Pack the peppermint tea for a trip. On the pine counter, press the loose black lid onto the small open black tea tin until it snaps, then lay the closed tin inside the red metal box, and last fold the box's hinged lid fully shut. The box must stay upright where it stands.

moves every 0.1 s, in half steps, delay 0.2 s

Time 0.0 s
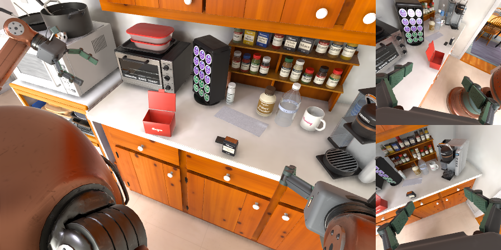C544 R568595305542562567585499448138e520618206 L396612446578562496491505401138e298623398

hold
R500504500 L500504500
R500514500e501516504 L500514500e491502497
R500528500e502532506 L500528500e484510497
R500542500e502548508 L500542500e480520498
R500554500e501560508 L500556500e482532497
R501562502e498566507 L501564502e484540495
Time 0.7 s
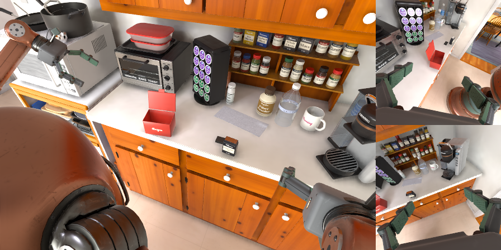C544 R568598305542562567585499448138e520621206 L396614446578562496491505401138e297623397

R501564502e496566508 L500564500e486544496
R500558500e498560507 L500558500e489544499
R500556500e498558507 L498556501e491546499
R500552500e500554506 L500552500e492544501
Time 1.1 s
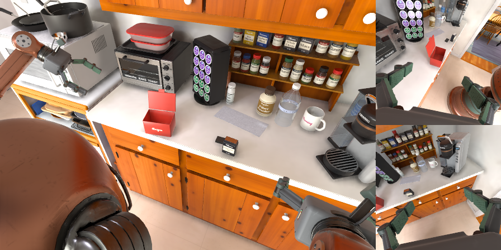C544 R568608305542562567585499448138e519632207 L396624447578562496491505401138e294630397

R500554500e497556505 L500554500e492544501
R500552500e499554504 L500552500e492544502
R500554500e497556505 L500556500e492546502
R500554500e500556506 L500554500e492546502
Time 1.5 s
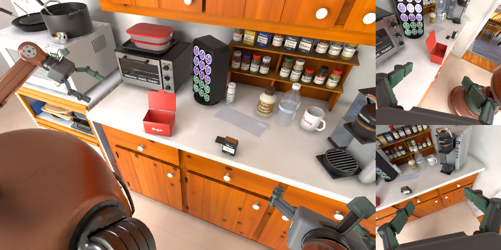C544 R568618306542562567585499447138e519642208 L396634447578562496491505401138e292638397

R500556500e496558508 L500556500e492546501
R499552498e498554507 L500550500e492544502
R499548498e497550505 L499546498e492542502
R499540498e502546506 L497540499e491536505
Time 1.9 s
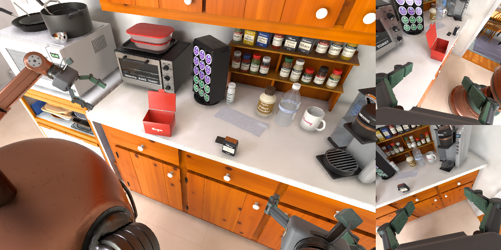C544 R568627306542562567585499448138e518652209 L396644447578562496491505401138e290646397

R499530498e501534504 L497528499e492526502
L499514498e494510502
hold
hold
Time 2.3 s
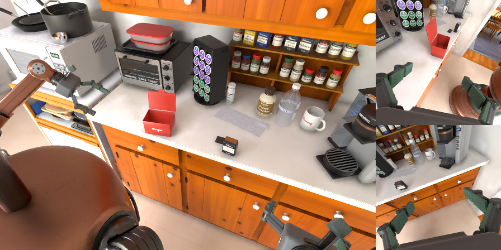C544 R568635305542562567585499447138e518661210 L396651447578562496491505401138e289652397

hold
hold
hold
L529502493501502502460
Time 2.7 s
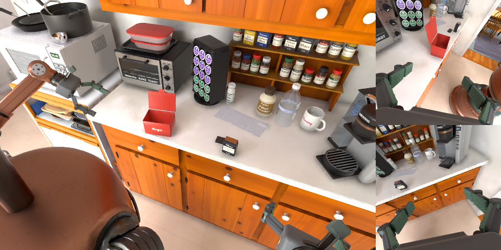C544 R568635305542562567585499448138e518661210 L396651446578562496491505401138e289652397

L562502484499504504460
L598504477500506506460
L615504473501508508500
L625504470502508508500
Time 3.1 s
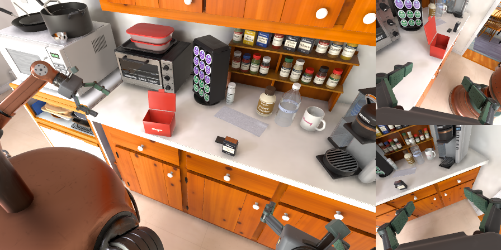C544 R567635305542562567585499447138e518661210 L400652445577563495490505401138e291652400

L628504467502508508460
L631504468501508508460
L631504468501508508460
L631504468501508508460
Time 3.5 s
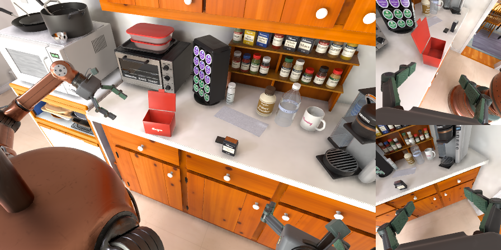C544 R568635305542562567585499447138e518661210 L421653440574567492485505401121e304651412

L630504466502508508460
L630504466502508508460
L629504469502508508500
L629506471501508508500
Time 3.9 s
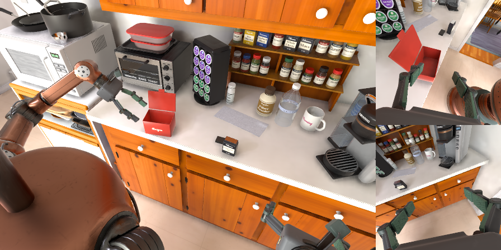C544 R568635305542562567585499447138e518661210 L444654434569571488479504402085e324649423

L629508471501508508500
L630514473501506508500e636488517
L631518476502506508500
L630524479502506506500
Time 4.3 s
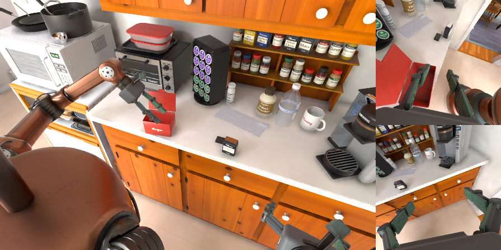C544 R568635305542562566585499447138e518661210 L466655429564575485474503404054e347645430

L629526483502508506500
L628532486500508506500
L629538490501506508500
L628544492502506508500
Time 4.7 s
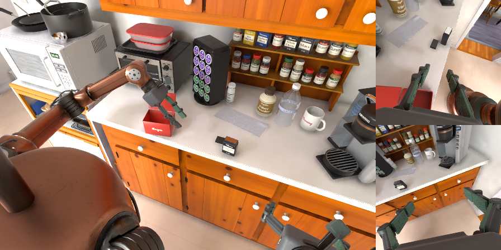C544 R568635305542562567585499447138e518661210 L489658425560578482469502405054e370643430

L625548495502506506500
L621550498502506506500
L616550500502506506500
L597542500501504504500
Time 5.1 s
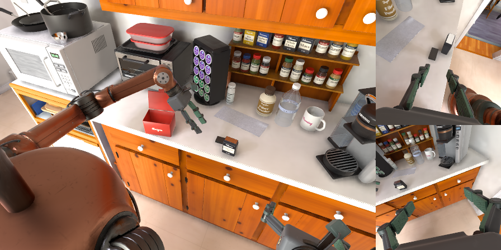C544 R568635305542562567585499447138e518661210 L511665423555581480464501407054e393639425

L574534501
L545522502502500499500
L524514503502500499500
L511506503
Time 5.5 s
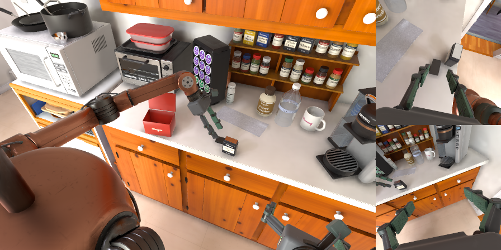C544 R568636305542562567585499447138e518661210 L529673423551583478461499408054e413636415

hold
hold
hold
hold
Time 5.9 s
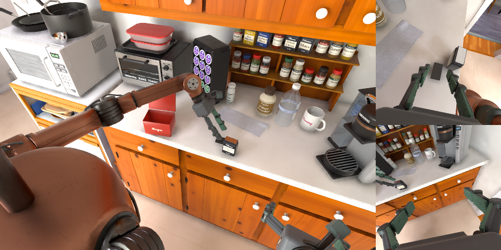C544 R568636305542562567585499447138e518661210 L532675423551583478461500408054e417635412

L506524498500500500495
L510546497
L511560494
L507552496
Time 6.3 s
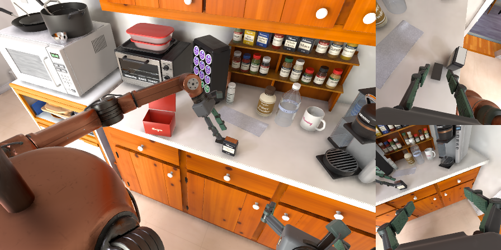C544 R568635305542562567585499448138e518661210 L532675423551583478461500408054e417635412

L502532499
hold
hold
L499500498500500500460
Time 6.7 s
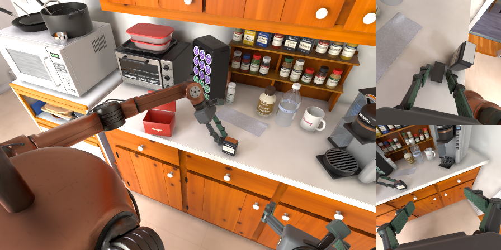C544 R568636305542562567585499448138e518661210 L534684422551583478461500408049e418639410

L499500498500500500460
L500500500500500500460
L498500501500500500462
hold
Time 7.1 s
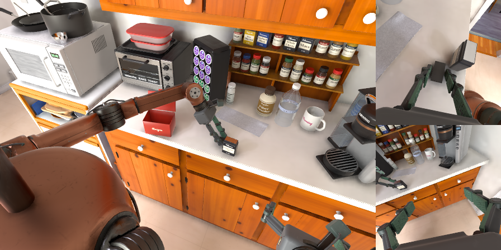C544 R568635305542562567585499448138e518661210 L534685422551583478461500408038e418640410

hold
L498496501
L494474502
L489444504
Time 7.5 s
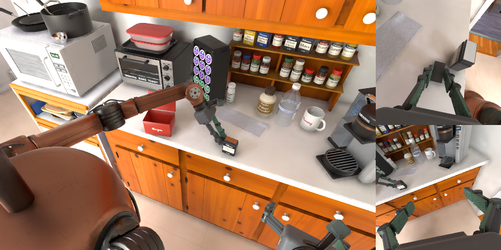C544 R568636305542562567585499448138e518661210 L534685422551583478461500408033e418640410

L482410508
L475390506
L473390488500506500500
L471404468500512500500
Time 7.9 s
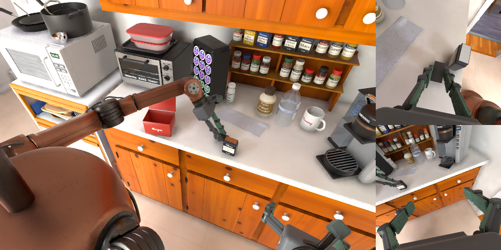C544 R568636305542562567585499448138e518661210 L532677423551583479461500408033e417636412

L474436454498514501500e490484509
L481464454498514501500
L488486464498512501500
L494496477
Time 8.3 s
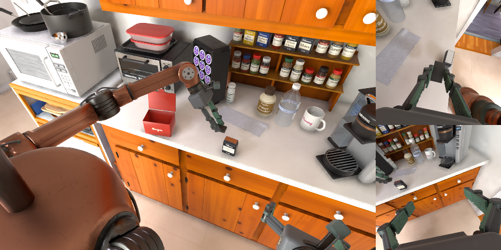C544 R568635305542562567585499448138e518661210 L528660419550583476457501410033e413629415

L496498487500504500500
hold
hold
hold
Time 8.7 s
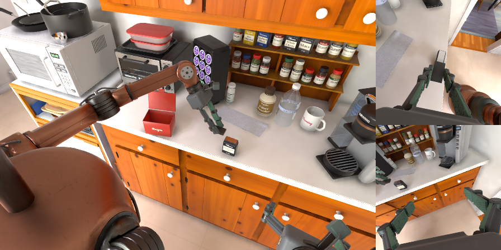C544 R568636305542562567585499448138e518661210 L526659414548583473452500412033e413630415

L519502487504500492500
L538504473510500484500
L553506457514500479500
L557508454515498476500
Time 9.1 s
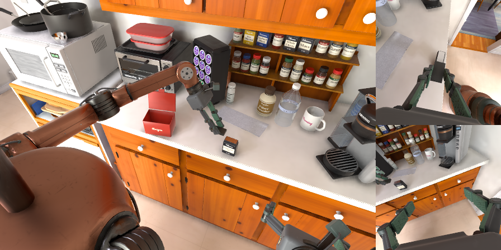C544 R568635305542562567585499448138e518661210 L528659413550583474452502412033e413630415

L545516464510500480500
L529522478506500487500
L512522492502500493500
L506520498
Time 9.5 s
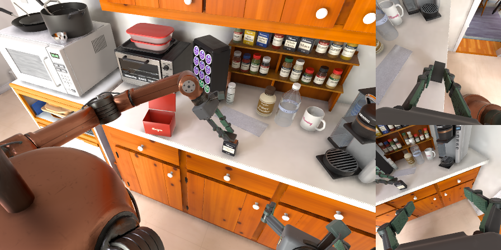C544 R568636305542562567585499448138e518661210 L537661406560578481453515413033e414634415

L506510500
L509506501501500502500
L511502501505498509500
L511502501507498517500
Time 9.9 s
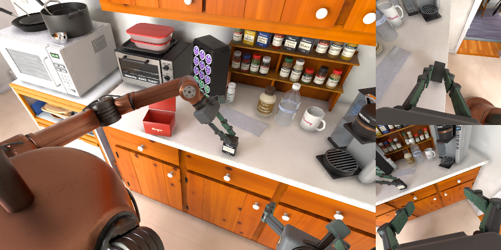C544 R568635305542562567585499448138e518661210 L538664405562576481453516413033e414637414

L509502503500498519500
L506504506489500518500
L504508505482500516500
L502510506481500513500
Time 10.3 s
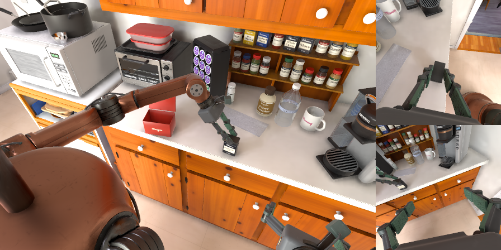C544 R568635305542562567585499447138e518661210 L540665406555582483453513413033e419632411

L499512503
L498510501492500502500
hold
hold
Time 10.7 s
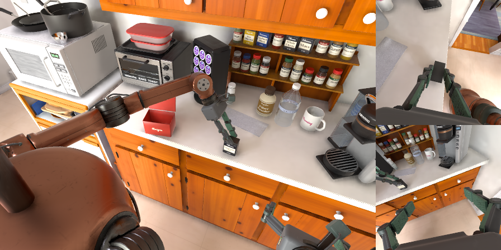C544 R568636305542562567585499447138e518661210 L541666406549583474452501412033e425629405

hold
L500514500
L500524500
L500532500
L500536500
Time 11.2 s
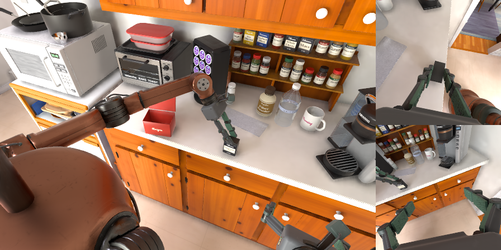C544 R568635305542562567585499448138e518661210 L541666407549583473452500412033e425630405

L498536501501500504500
hold
hold
hold
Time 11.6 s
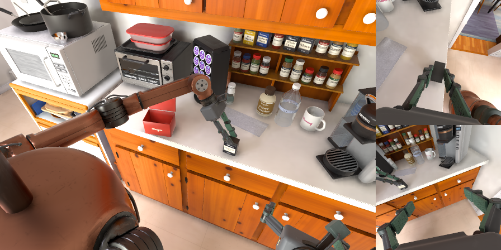C544 R567635305542562567585499448138e518661210 L541667407551582473452501412033e425631406

hold
R485496530503490501460 L500528500
R467496561504478501460 L500532500
R449494594505466503460 L500534500
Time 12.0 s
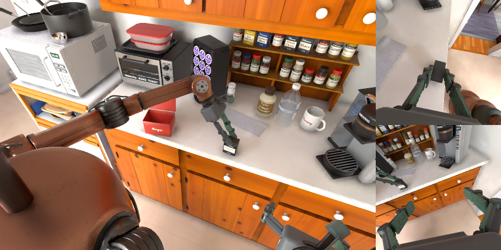C544 R567635305542562567585499448138e518661210 L541668407550582473452500412034e425632406

R440494612505458503460 L500528500
R435490622508454504460 L499506498
R431492623509454503460 L498484501
R431490623509454503460 L498458501
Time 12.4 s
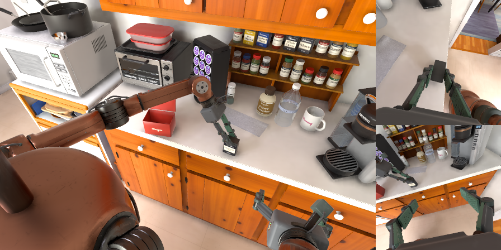C544 R560634318529560574593501462118e525660215 L541669407550582473452500412034e425632405

R428490622509454503460 L492434502500500500500
R426488623509452503467 L469424514496498489500
R428490622509452503500 L441432532491498480500
R429490624509454503500 L412442552484496470500e377568588
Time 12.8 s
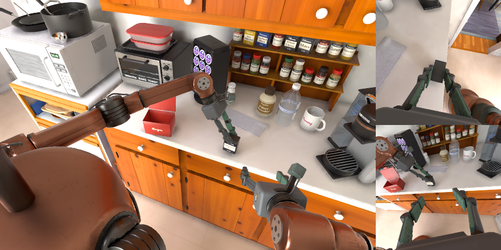C544 R549633340507557582599504489082e537657225 L540664407549583473452500412033e426628405

R427490625509454503500 L393448560480498464500
R428490622509454503500 L384450563479498463500
R430490622509454503500 L382452564481498462500
R430490622509454503500 L382452564481498460500
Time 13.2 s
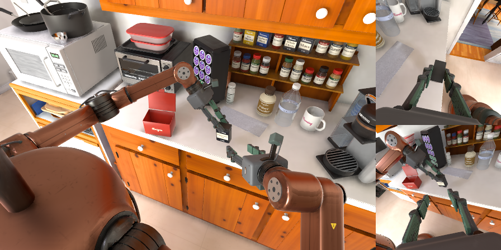C544 R536631362482553583598506518058e548651239 L528653414561573470454501411033e408635418

R431490619511456503500e546436603 L384454563481496460500
R438490608511460503500e537438595 L395456557482498464500
R447492595509466503500e530456598 L407460549483498468500
R454492586508468504500e524488608 L416464544484498471500
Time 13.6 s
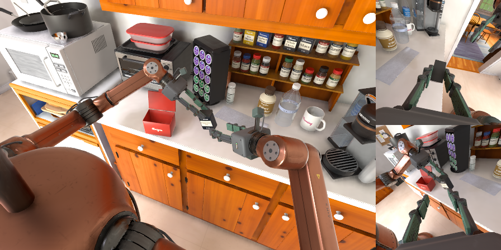C544 R524630383458549577589506545058e558640256 L508645425577553464457502410033e385650426

R454492586508468504500e520520626 L416464544486498471500
R449492590509466501500 L412464547486498471500
R442492599509464501500 L407462551485498467500
R437490609509460501500 L400456556483496466500
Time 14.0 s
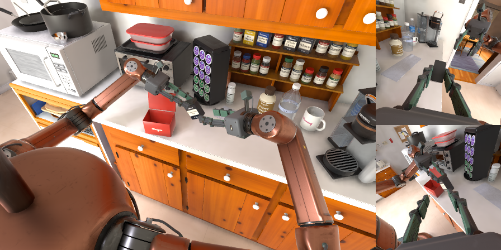C544 R516628399442545568578506563058e563635275 L493638433585535461458501409033e371661425

R432490615509458503500 L402458553483496468500e458552476
R431490619509456503500 L416464546486498471500e472542478
R436492607507460502500 L439476532491498478500
R448494586506468500500 L466484517494500487500
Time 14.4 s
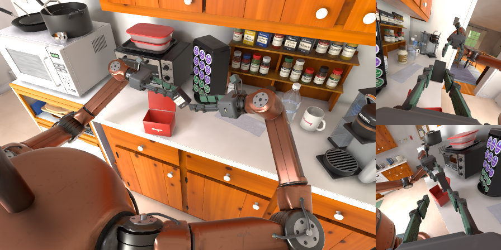C544 R506627417426540554560503580058e562643306 L476631443591514461461500408033e361670422

R463494560504478501500 L482492508
R478496535504488501500 L492494502499500496500
R491498518 L498496501499500498500
hold
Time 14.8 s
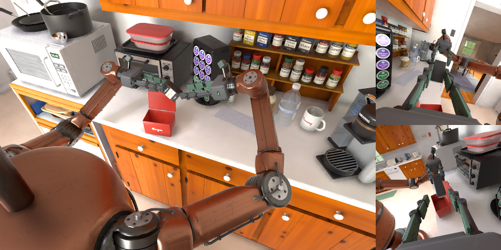C544 R496626434416538538541501591058e553643332 L468628447592503461461500408033e359674420

R498498501
hold
R499498498500500500500 L499500498
hold
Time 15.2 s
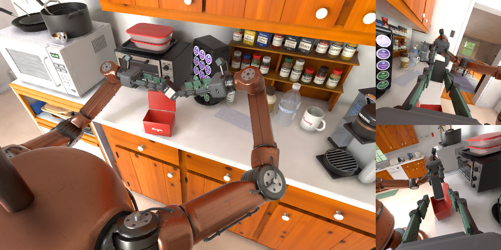C544 R494626436415537536539500592058e552643336 L468627448592503461461500408033e359674420

hold
hold
hold
hold
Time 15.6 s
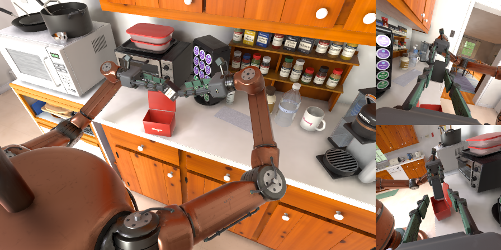C544 R494626436415537536539500592058e552643336 L468628448592503461461500408033e359674420

hold
R479502507
R461506515500500500490
R445510520
R444514520
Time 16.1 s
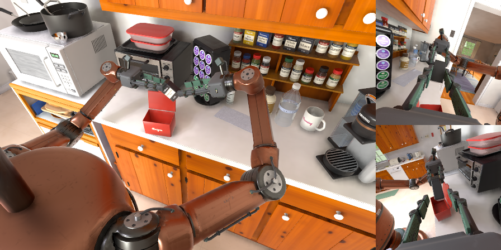C544 R493626437415537536539500592058e551643336 L468628447592503461461500408033e359674420

R451516518
R461514515
R474510511
R487504504
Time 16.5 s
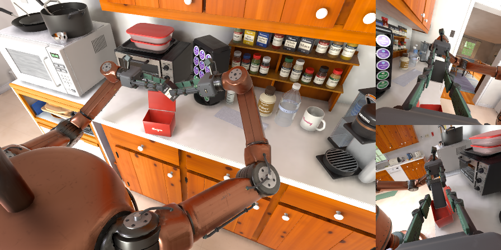C544 R484628440415537536539500592048e549645340 L468628447592503461461500408033e359674420

hold
R499498498500500500460
R499498498500500500460
R500500500500500500460
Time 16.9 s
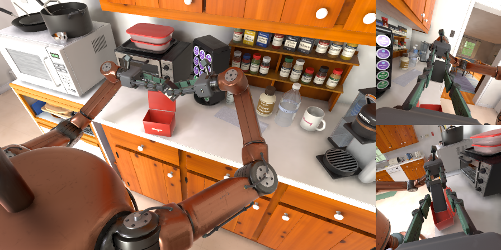C544 R481629441415537536539500592048e548645341 L468628447592503461461500408033e359674420

R500500500500500500460
R500500500500500500463
hold
hold
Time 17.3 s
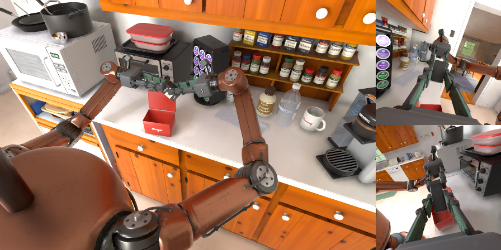C544 R481629441415537536539500592033e548645341 L468628447592503461461500408033e359674420

hold
L499498498500500500510
L500498500500500500508
R499498498
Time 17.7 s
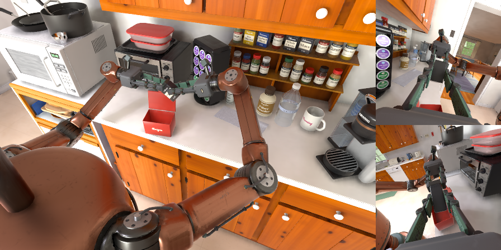C544 R481629441415537536539500592033e548645341 L468628448592503461461500408033e358674420

hold
L496500499500500500540
L477500507500500500540
R497500499 L450498514501500502540
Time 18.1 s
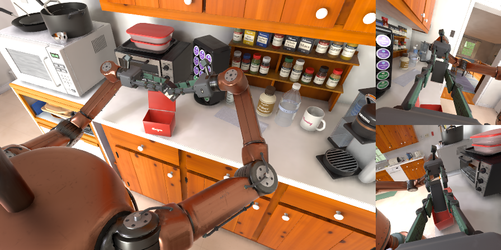C544 R481629441415538536539500592033e548645341 L468627448592503461461500408042e359674420

R489510499498498492500 L423494515506500511540
R479522500496494482500 L406488507509500520540
R466534500493492473500 L402484496512500530540
R460542500491490465500 L406482489514500536540
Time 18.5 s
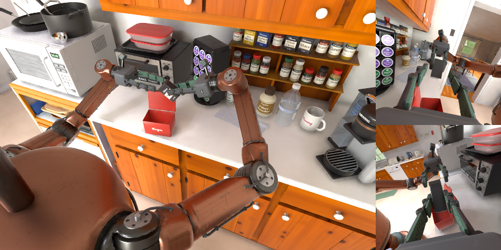C544 R481630441415540535538500592033e548645341 L459627450592506461461500408070e354673420

R456546500490490461500 L410482483517500539540
R456548500491488461500 L412480482517502539540
R456548500491488461500 L414482482516502537537
R456548500491488461500 L417482483514502536500
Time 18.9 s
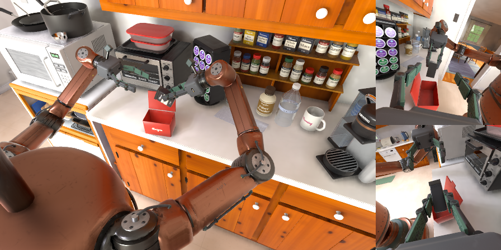C544 R474638442423558528532498595033e545638346 L443624448589528463462500408105e340663423

R458546499490490461500 L432486484512500530500
R460544498491490465500 L448488489510500524500
R470534499493492471500 L470494493
R479524499495494478500
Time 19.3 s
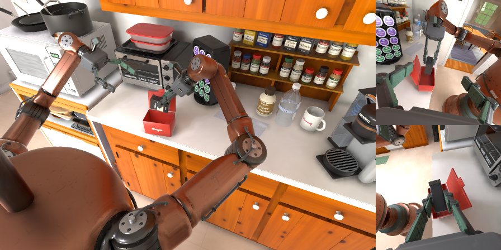C544 R466646442437575519525497597033e540631354 L429621446581548466462500408138e329650425

R487514500498496486500
R491508499
hold
hold
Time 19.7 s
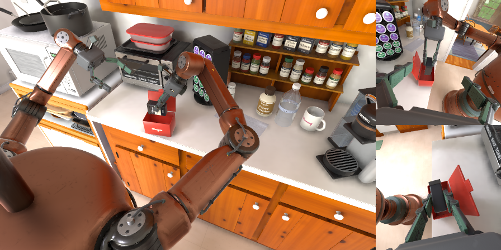C544 R462651442447583514521497598033e535626359 L426621445579552467461500408138e327646425

hold
R503526501496500501500
R504556505494500502500
R504588505
R503600503
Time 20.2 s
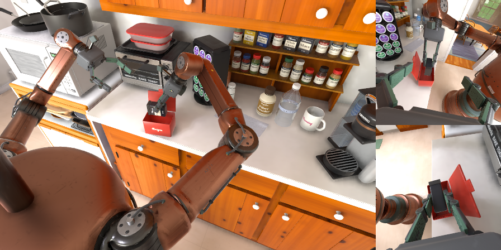C544 R462653442447584513521498598033e535626360 L426621445579552467461500408138e327646425

R499594498
R499578498 L499498498
R499560498
R502546499500500500510
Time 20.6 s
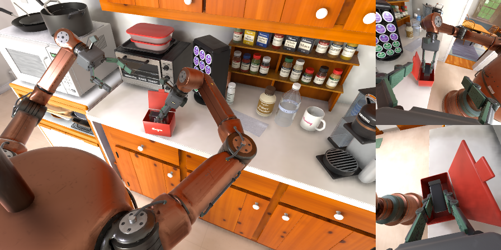C544 R462670443446583512520499598033e535635359 L426621445579552467461500408138e327646425

R502528499500500500507
hold
R499504498
hold
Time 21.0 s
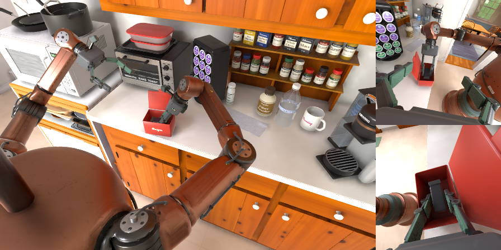C544 R462677443446583512520499598040e535640358 L426621445579552467461500408138e327646425

hold
hold
R500466500
R500434500
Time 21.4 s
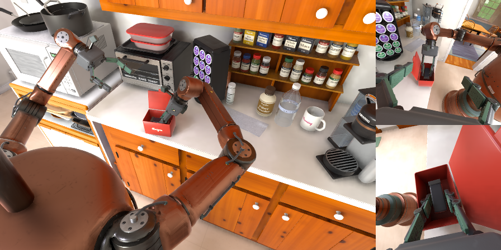C544 R462678443446583512521499598040e535640358 L426621445579552467461500408138e327646425

R501394502500502500500
R503380503500506500460
R506386511500520500500
R511402520501532502500
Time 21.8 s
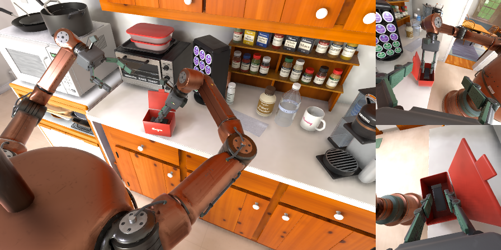C544 R462666443446583512521500598040e535635359 L426621445579552467461500408138e327646425

R511418526501542502500
R514426529501546502500
R514430529501548502500
R515432533501546504500
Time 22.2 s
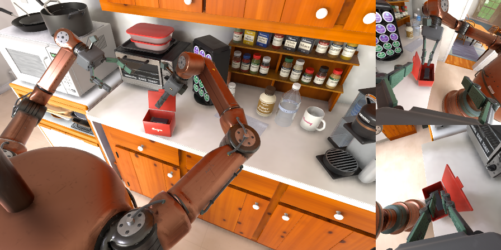C544 R464649446449583522539500592014e535625359 L426621445579552467461500408138e327646425

R518438555501540504500
R522452581501532502500
R519480597
R514510594
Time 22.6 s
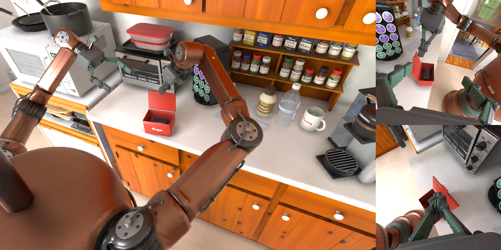C544 R467638454455582535562500578000e536617359 L426621445579552467461500408138e327646425

R503542568502502499500
R494562533
R487550487
R485528446
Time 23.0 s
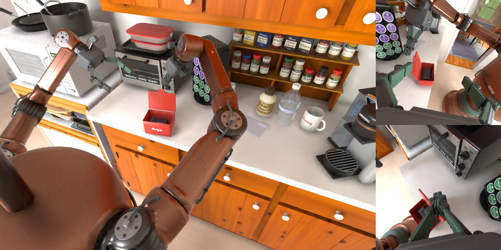C544 R469640469457582537566501575000e526614367 L426621445579552467461500408138e327646425

R484508417
R481506403
R481516401
R480530406
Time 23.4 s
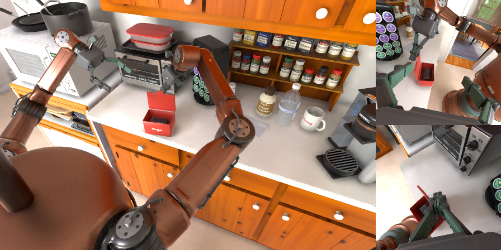C544 R466645460458582539567499574000e531619363 L426621445579552467461500408138e327646425

R482548413
R485562423
R489566440
R491564461
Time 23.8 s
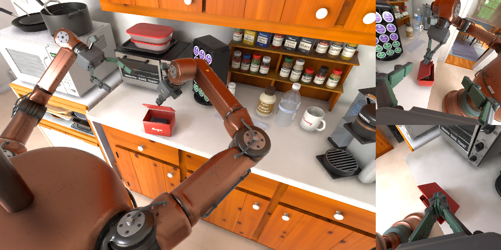C544 R463651444458582539567499574000e541622353 L426621445579552467461500408138e327646425

R494556477
R496546487
R500528494
R501514497
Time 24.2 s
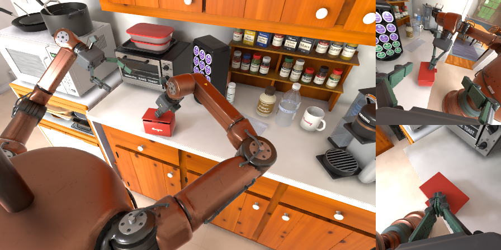C544 R461662437457582538567500575000e545627348 L426621445579552467461500408138e327646425

hold
hold
R501480497
R502446493497500499540
R513414468500500500540
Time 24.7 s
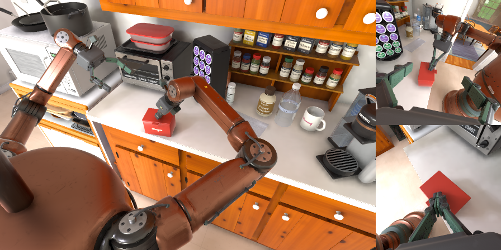C544 R461663437457581539567500575000e546629347 L426621445579552467461500408138e327646425

R527402441500500500540
R541410413500500500540
R547422405500500500540
R541440413500500500540
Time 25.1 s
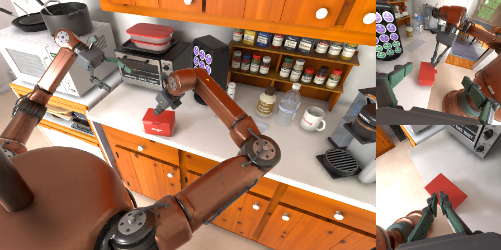C544 R463652432457582538567500575013e547623345 L426621445579552467461500408138e327646425

R532456431498500501540
R521472453498498501540
R513482475498498501540
R506492487497500499540
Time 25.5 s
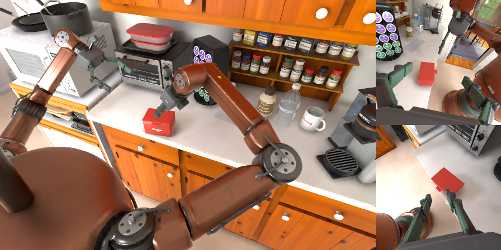C544 R470640418458582539567499574049e554617333 L426621445579552467461500408138e327646425

R501496496499500498540
R499498498500500500540
R500500500500500500540
R500500500500500500540
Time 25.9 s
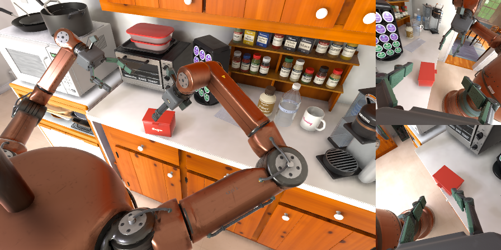C544 R472638414458582538567500574084e556616330 L426621445579552467461500408138e327646425

R499500498500500500536
hold
hold
hold
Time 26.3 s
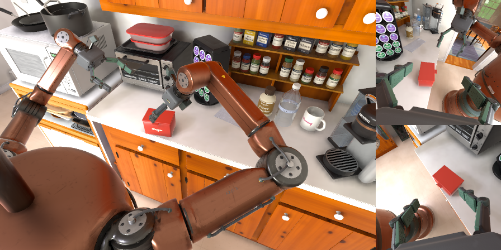C544 R472638414458582538567500574120e556616330 L427621445579552467461500408138e327646425

R500500500
hold
hold
hold
hold
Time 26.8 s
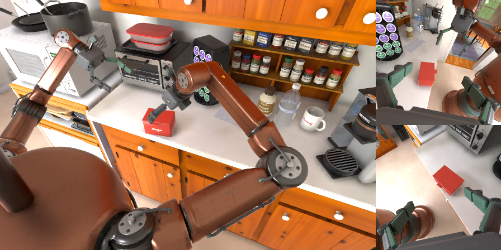C544 R472638414457582538567500574138e556616330 L426621445579552467461500408138e327646425

hold
hold
hold
hold
hold
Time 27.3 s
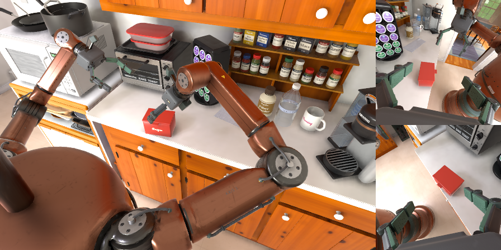C544 R472638414457582538567500574138e556616330 L426621445579552467461500408138e327646425

hold
hold
hold
hold
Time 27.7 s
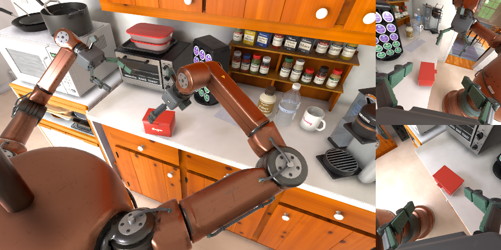C544 R472638414457582538567500574138e556616330 L426621445579552467461500408138e327646425

done
